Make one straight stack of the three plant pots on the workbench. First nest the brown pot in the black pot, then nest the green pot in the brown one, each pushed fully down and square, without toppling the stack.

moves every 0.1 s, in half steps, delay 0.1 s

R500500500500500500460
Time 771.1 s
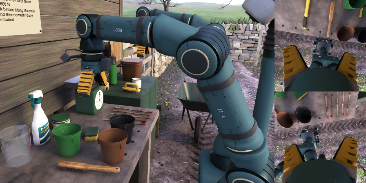C517 R510537538500600500527500596087e585511505 L468549424500600500527500596087e538512378

R498508492498502500460
R494518480498506502460
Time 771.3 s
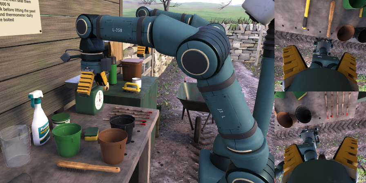C517 R510537538500600500527500596087e585511505 L468549424500600500527500596087e538512378

R487536460494514506500
R479556440490520508500
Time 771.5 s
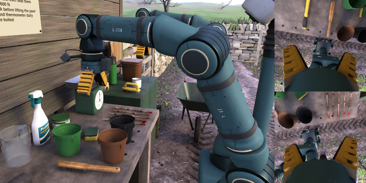C517 R510540535499600499529501596087e586510504 L468549424500600500527500596087e538512378

R476572423488526510500
R476576419488528510460
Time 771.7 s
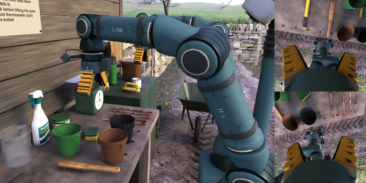C517 R507546528496600495537506593071e588510504 L468549424500600500527500596087e538512378

R474580417488528510473
R474580419486528510500
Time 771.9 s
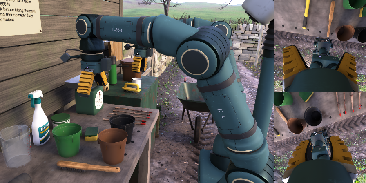C517 R505555520492599492546511588038e590509503 L468549424500600500527500596087e538512378

R474582419486528510500
R476582421486528512500
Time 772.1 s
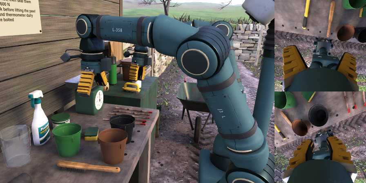C517 R502563511488599488554517582034e591509502 L468549424500600500527500596087e538512378

R476584421488528512500
R476584423488528510500
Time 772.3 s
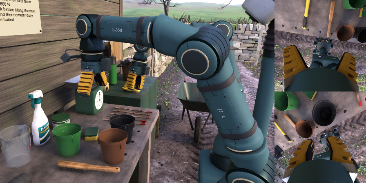C517 R499572503483597485561523576034e590508502 L468549424500600500527500596087e538512378

R476588423486530510500
R475592427486530512500
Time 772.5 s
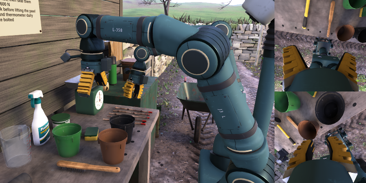C517 R497581495478596483568528568034e589508501 L468549424500600500527500596087e538512378

R479594436488528512500
R481594446488526510500
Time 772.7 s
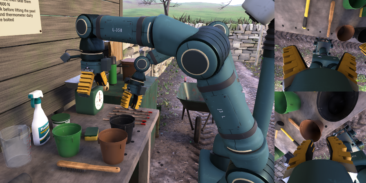C517 R494590488472594481574534559034e586509500 L468549424500600500527500596087e538512378

R487582460490522508500
R490562478492516506500
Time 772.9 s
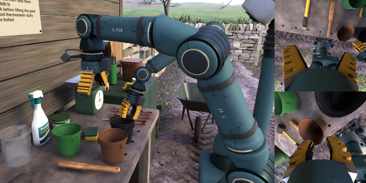C517 R493600482468592480578538550034e581510500 L468549424500600500527500596087e538512378

R496534492496510504500
hold
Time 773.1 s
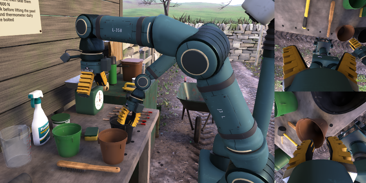C517 R492605481465591479579541546034e577511499 L468549424500600500527500596087e538512378

R500502500500500502500
R500500500
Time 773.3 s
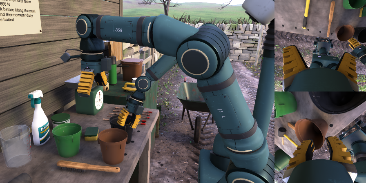C517 R492606481464591480580541545034e576511499 L468549424500600500527500596087e538512378

hold
hold
R498508500
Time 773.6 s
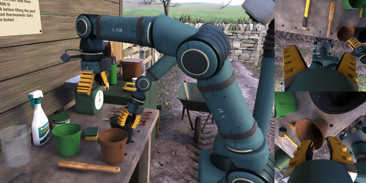C517 R492606481464591480579542545034e577511499 L468549424500600500527500596087e538512378

R496520498
R494538496
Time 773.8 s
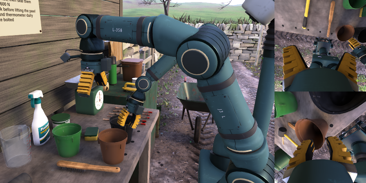C517 R492607481464591480579542545034e576511499 L468549424500600500527500596087e538512378

R492554494500500500465
R494554496
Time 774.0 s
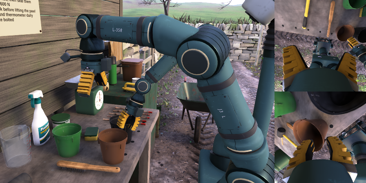C517 R491610480464591480579541545034e574512499 L468549424500600500527500596087e538512378

R494538498
R498520498
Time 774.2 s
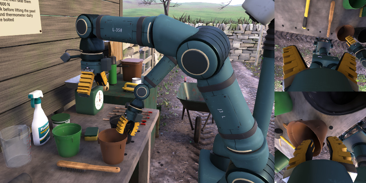C517 R490616480464591480579541545032e569514499 L468549424500600500527500596087e538512378

hold
hold
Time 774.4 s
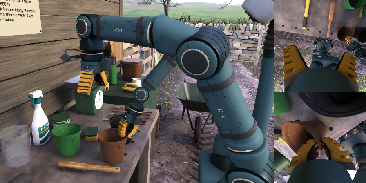C517 R490618479464591479579541545003e567515500 L468549424500600500527500596087e538512378

hold
hold
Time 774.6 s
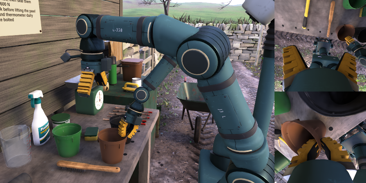C517 R490618479464591480579541545003e567515499 L468549424500600500527500596087e538512378

hold
R500488500
R500468500
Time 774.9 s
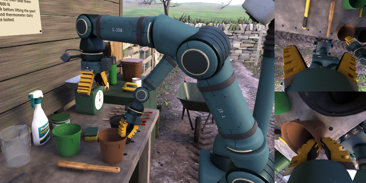C517 R490618479464591480579541545003e567515499 L468549424500600500527500596087e538512378

R498436502
R500412504
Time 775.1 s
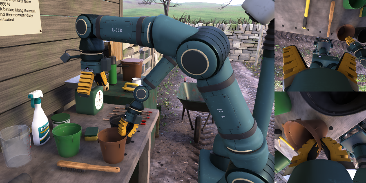C517 R490614479464591480579541545003e571513499 L467549424500600500527500596087e538512378

R502394508
R504390516
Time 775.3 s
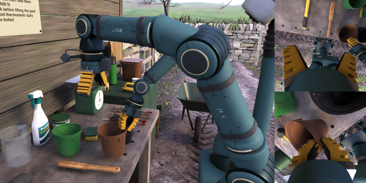C517 R490607480464591480579541545002e574512499 L468549424500600500527500596087e538512378

R505394528
R509402544
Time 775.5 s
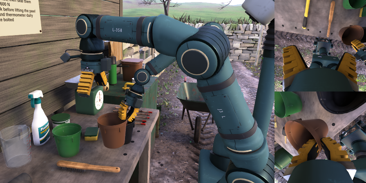C517 R490595481464591480579541545002e581509499 L468549424500600500527500596087e538512378

R513418566
R516440584
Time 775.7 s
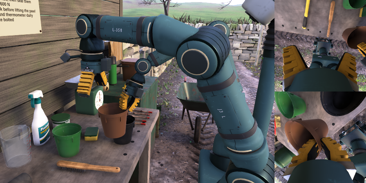C517 R491585485464591480579541545002e587508499 L468549424500600500527500596087e538512378

R518470598
R518498602
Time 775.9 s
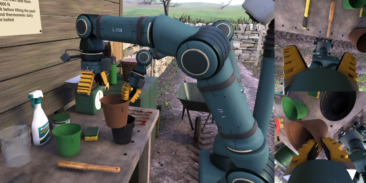C517 R493578494464591479579541545002e591508501 L468549424500600500527500596087e538512378

R518522600
R518532590
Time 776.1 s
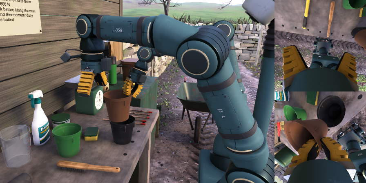C517 R495578504464591479579541545002e592508502 L468549424500600500527500596087e538512378

R515530570
R509522544
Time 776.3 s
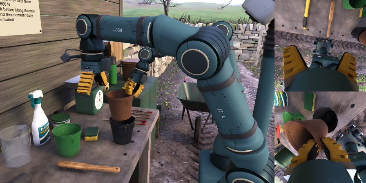C517 R497581514464591479579541545002e592509504 L468549424500600500527500596087e538512378

R504512520
hold
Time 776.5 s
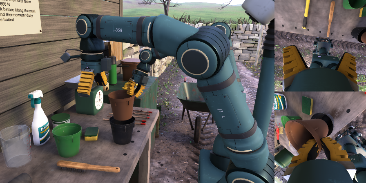C517 R498583519464591479579541545002e591510505 L468549424500600500527500596087e538512378

hold
hold
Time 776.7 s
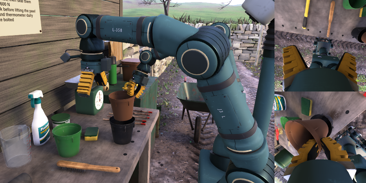C517 R498584520464591480579541545002e591510506 L468549424500600500527500596087e538512378

hold
R500512498498500504500
R500530498496500508500
R502560500494500510500
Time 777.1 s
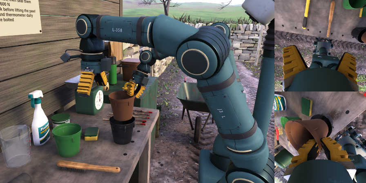C517 R498585520464591479579542545002e591510506 L468549424500600500527500596087e538512378

R502582502494500508500
R500592500
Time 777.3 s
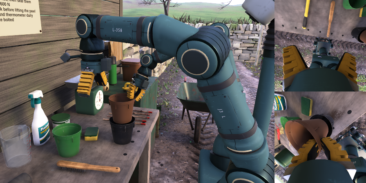C517 R498590520461589478578545544002e590510507 L468549424500600500527500596087e538512378

R500580500
R502560500
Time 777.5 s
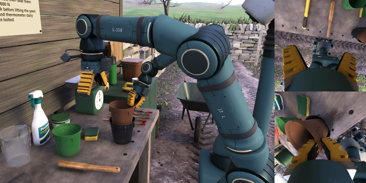C517 R498600520459588476577547543002e586512508 L468549424500600500527500596087e538512378

R502538500
R500516500
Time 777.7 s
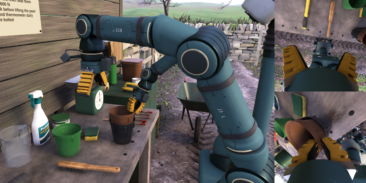C517 R498607520459588476577547543003e583514510 L468549424500600500527500596087e538512378

hold
hold
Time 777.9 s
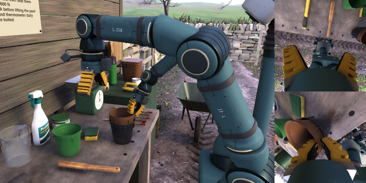C517 R498608520459588476577547543003e582514510 L468549424500600500527500596087e538512378

hold
R500500500500500500526
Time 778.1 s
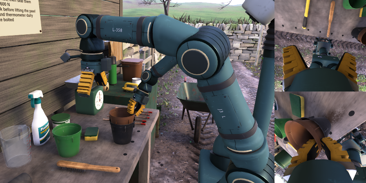C517 R498608520459588476577547543003e582514511 L468549424500600500527500596087e538512378

R500498500
hold
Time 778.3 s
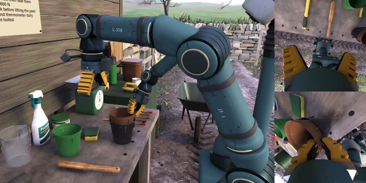C517 R498608520459588476577547543004e582514510 L468549424500600500527500596087e538512378

hold
hold
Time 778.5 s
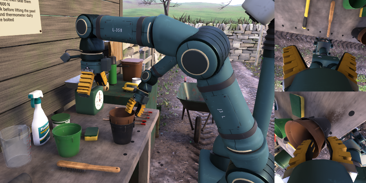C517 R498608520459588476577547543034e582514510 L468549424500600500527500596087e538512378

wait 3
R502486500
R502468500
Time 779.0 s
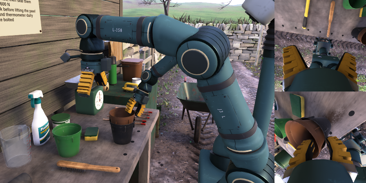C517 R498608520459588476577547543034e582514510 L468549424500600500527500596087e538512378

R496440498500502500500
R484426492500504500500
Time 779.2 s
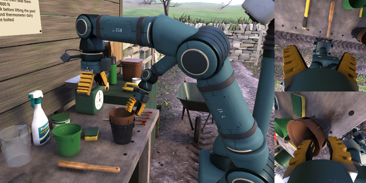C517 R499606520459588476577547543034e584513510 L468549424500600500527500596087e538512378

R456436475502508498500
R427458459502512496500
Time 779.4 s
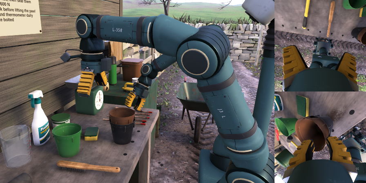C517 R497598519459588477577547542034e587512508 L468549424500600500527500596087e538512378

R407480446500514496500
R403492444500516498500
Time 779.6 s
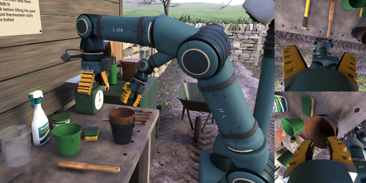C517 R490593515459589479580546539034e583512506 L468549424500600500527500596087e538512378

R403498444502516498500
R405504444502516498500
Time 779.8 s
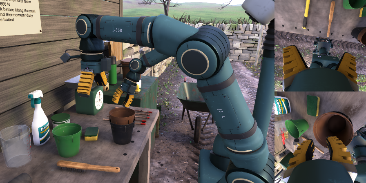C517 R480592510459589481582545535034e576513504 L468549424500600500527500596087e538512378

R407512446502514498500
R407516446502514500500
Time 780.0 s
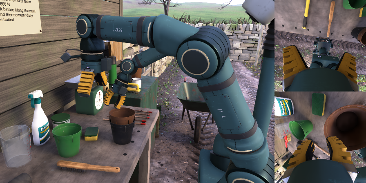C517 R471592504459590484585544530034e567515500 L468549424500600500527500596087e538512378

R407522446500516500500
R407530446500516498500
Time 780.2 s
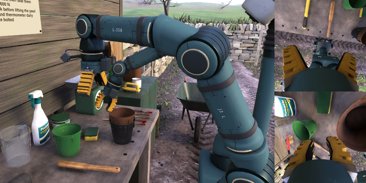C517 R461594499459590487586543527034e559518496 L468549424500600500527500596087e538512378

R417540452502514498500
R427546459502512498500
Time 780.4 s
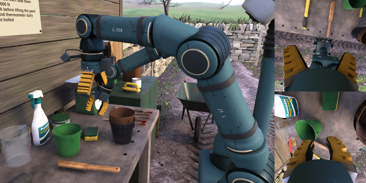C517 R452596493459591489588542521034e550523491 L468549424500600500527500596087e538512378

R452542475502510500500
R474534487500506500500
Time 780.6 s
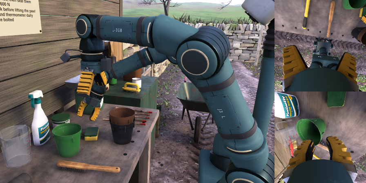C517 R444601489460591492589541518034e543528486 L468549424500600500527500596087e538512378

R492520498
R500508500500502500500
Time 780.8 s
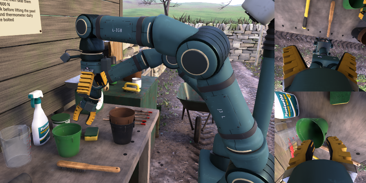C517 R440605487460591493590541516034e539531484 L468549424500600500527500596087e538512378

hold
hold
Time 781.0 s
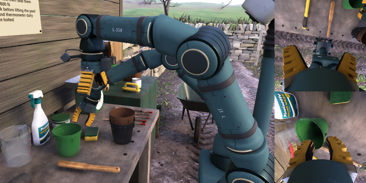C517 R440606487460591493590541515034e539531484 L468549424500600500527500596087e538512378

R498514500500500502500
R496528500
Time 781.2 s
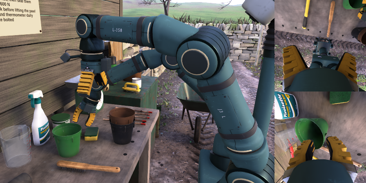C517 R440606487460591493590541515034e539531484 L468549424500600500527500596087e538512378

R492548498
R490554500500500500466
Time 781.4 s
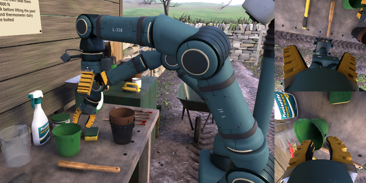C517 R440608487459591493590541515034e538532484 L468549424500600500527500596087e538512378

R492550500
R496532500
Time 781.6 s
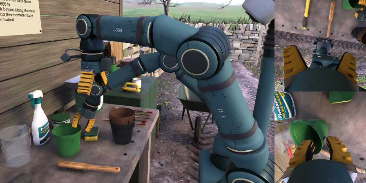C517 R439614487459591493590541515034e536535484 L468549424500600500527500596087e538512378

hold
R500504500
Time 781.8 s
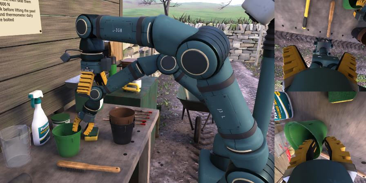C517 R438618487459591493590541515014e534536484 L468549424500600500527500596087e538512378

hold
hold
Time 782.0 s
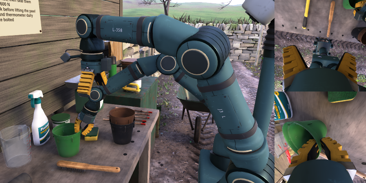C517 R439618486459591493590541515002e534537484 L468549424500600500527500596087e538512378

hold
hold
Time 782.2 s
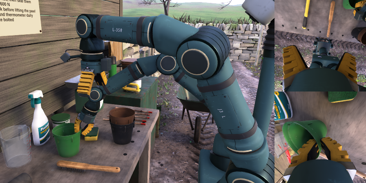C517 R438618486459591493590541515002e534537484 L468549424500600500527500596087e538512378

R500486500
R500466500
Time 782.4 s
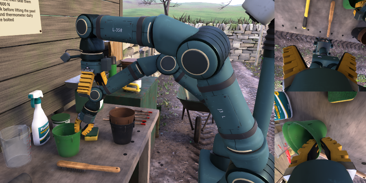C517 R439618486459591493590541515002e534537484 L468549424500600500527500596087e538512378

R500436500
R506412502
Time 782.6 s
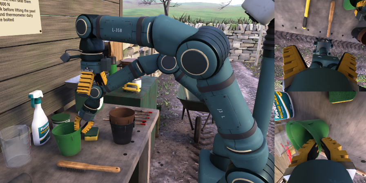C517 R438614487459591493590541515002e535536484 L468549424500600500527500596087e538512378

R516396506
R528394513
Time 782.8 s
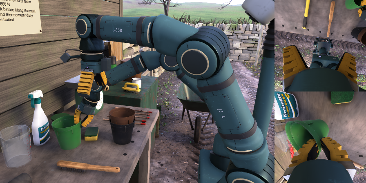C517 R439604487459591493590541515002e538533484 L468549424500600500527500596087e538512378

R544404521
R555412527
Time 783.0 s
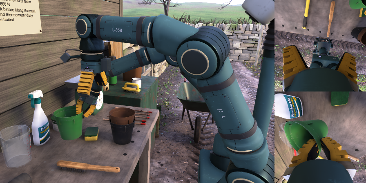C517 R443594488459591493590542515002e542528484 L468549424500600500527500596087e538512378

R569422535
R579434538
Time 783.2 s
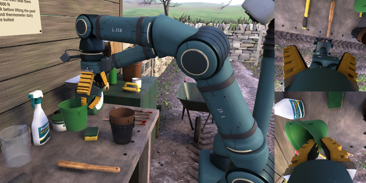C517 R449585492459591493590542515002e549522486 L468549424500600500527500596087e538512378

R587446540
R591458544
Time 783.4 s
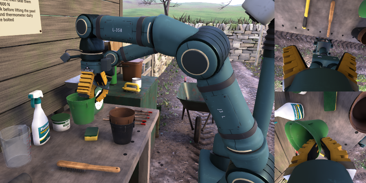C517 R457579495459591493590542515002e557517488 L468549424500600500527500596087e538512378

R593470546
R597476546
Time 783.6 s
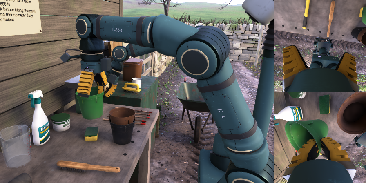C517 R467575500459591493590542515002e566513491 L468549424500600500527500596087e538512378

R599484546
R599492546
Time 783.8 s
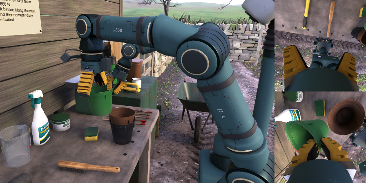C517 R477572504459591493590542515002e576510494 L468549424500600500527500596087e538512378

R595502546
R587508542
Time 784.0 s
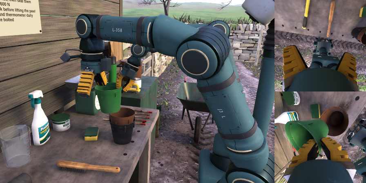C517 R487572509459591493590542515002e586508497 L468549424500600500527500596087e538512378

R565512531
R544512521
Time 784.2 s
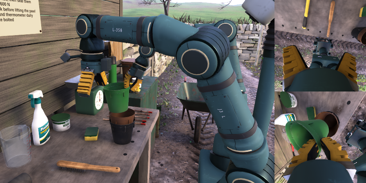C517 R496573513459591493590542515002e594507500 L468549424500600500527500596087e538512378

R520506510
hold
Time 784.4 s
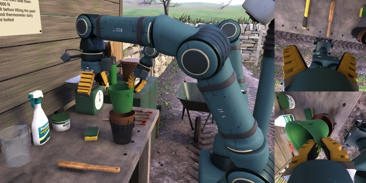C517 R499574515459591493590541515002e598507501 L468549424500600500527500596087e538512378

hold
hold
R500512498498500506500
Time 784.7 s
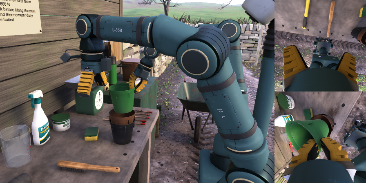C517 R500574515459591493590541515002e599507501 L468549424500600500527500596087e538512378

R500530498496500512500
R500558500496500514500
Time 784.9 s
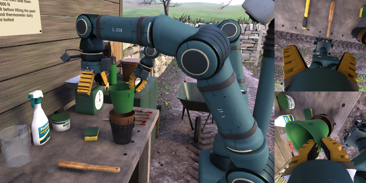C517 R500575515458591493589542515002e599507501 L468549424500600500527500596087e538512378

R500578500498500512500
R500586500498500508500
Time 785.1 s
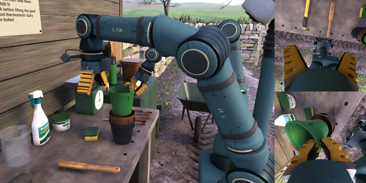C517 R500580515454588491587547514002e599507502 L468549424500600500527500596087e538512378

R502578500
R502556500
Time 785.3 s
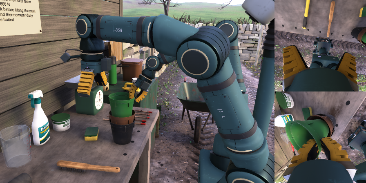C517 R499589515451587491586549514002e596508502 L468549424500600500527500596087e538512378

R502534500
R500514500
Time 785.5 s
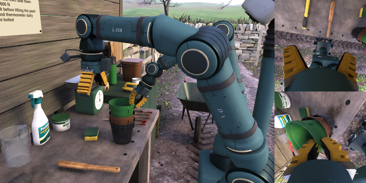C517 R500596515451587491586550514002e593508502 L468549424500600500527500596087e538512378

hold
R500500498
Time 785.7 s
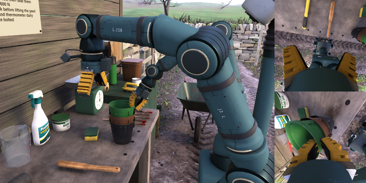C517 R500598515451587491586550514002e592508502 L468549424500600500527500596087e538512378

hold
hold
R500502500
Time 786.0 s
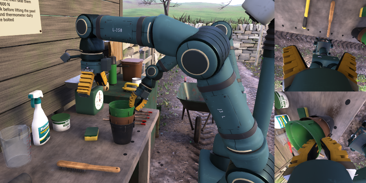C517 R500598515451587491586550514002e591508502 L468549424500600500527500596087e538512378

R500506500
R500510500
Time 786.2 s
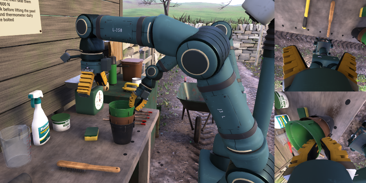C517 R500598515451587491586550514002e591508502 L468549424500600500527500596087e538512378

R500510500
R500498500
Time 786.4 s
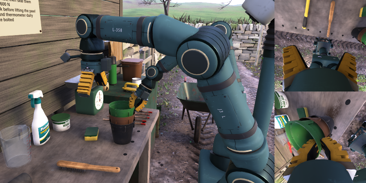C517 R500599515451587491585550514002e591509502 L468549424500600500527500596087e538512378

hold
hold
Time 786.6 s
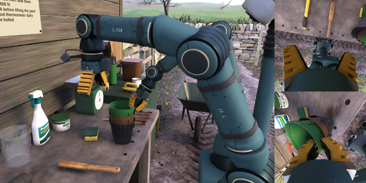C517 R500599515451587491586550514002e591509502 L468549424500600500527500596087e538512378

R500500500
hold
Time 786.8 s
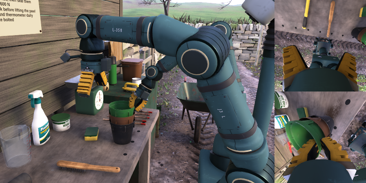C517 R500599515451587491586550514002e591509502 L468549424500600500527500596087e538512378

hold
R500500500500500500526
hold
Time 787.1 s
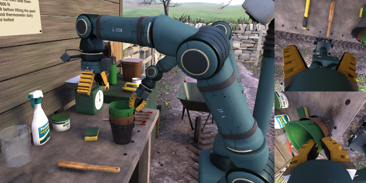C517 R500599515451587491586550514002e591509502 L468549424500600500527500596087e538512378

hold
hold
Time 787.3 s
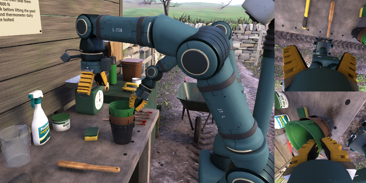C517 R499599515451587491586549514003e591509502 L468549424500600500527500596087e538512378

hold
hold
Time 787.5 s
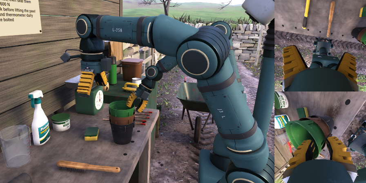C517 R499599515451587491586550514034e591509502 L468549424500600500527500596087e538512378

hold
hold
R504484500
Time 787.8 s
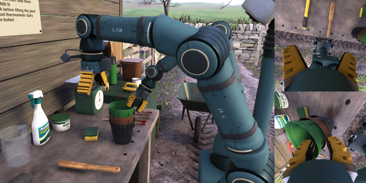C517 R500599515451587491586550514034e591509502 L468549424500600500527500596087e538512378

R508466502500500500540
R516438502500500500540
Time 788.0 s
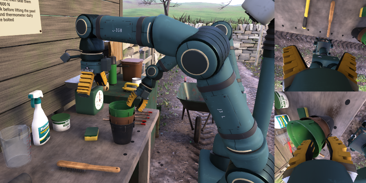C517 R500597515451587491586550514034e592508502 L468549424500600500527500596087e538512378

R526418505500500500540
R538406507500500500540
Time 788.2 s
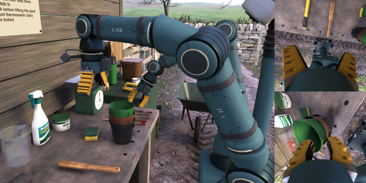C517 R502590515451587491586550514037e596508502 L468549424500600500527500596087e538512378

R544412509500500500540
R536434507
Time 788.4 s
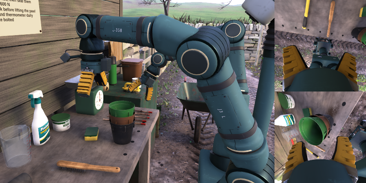C517 R506580516451587491585550514074e605508503 L468549424500600500527500596087e538512378

R526458505
R512482500500500498500
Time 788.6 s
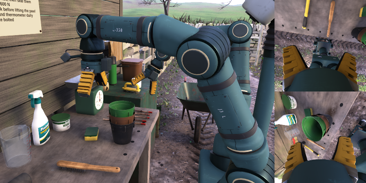C517 R510574517451587491585550514075e612508503 L468549424500600500527500596087e538512378

R504494500
hold
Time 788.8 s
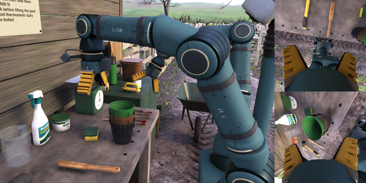C517 R511572517451587491586550514087e614508504 L468549424500600500527500596087e538512378

hold
hold
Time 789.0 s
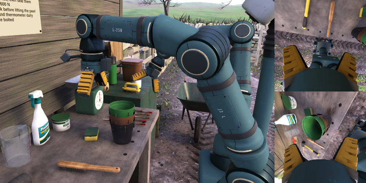C517 R511573517451587491586549514087e614508504 L468549424500600500527500596087e538512378

hold
hold
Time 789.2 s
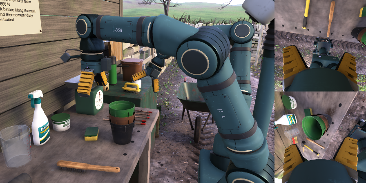C517 R511573517451587491586549514087e614508504 L468549424500600500527500596087e538512378

hold
hold
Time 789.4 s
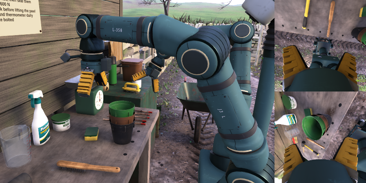C517 R511573517451587491586549514087e614508504 L468549424500600500527500596087e538512378

hold
hold
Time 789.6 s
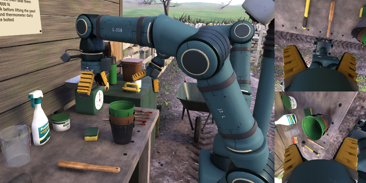C517 R511573517451587491586549514087e614508503 L468549424500600500527500596087e538512378

done
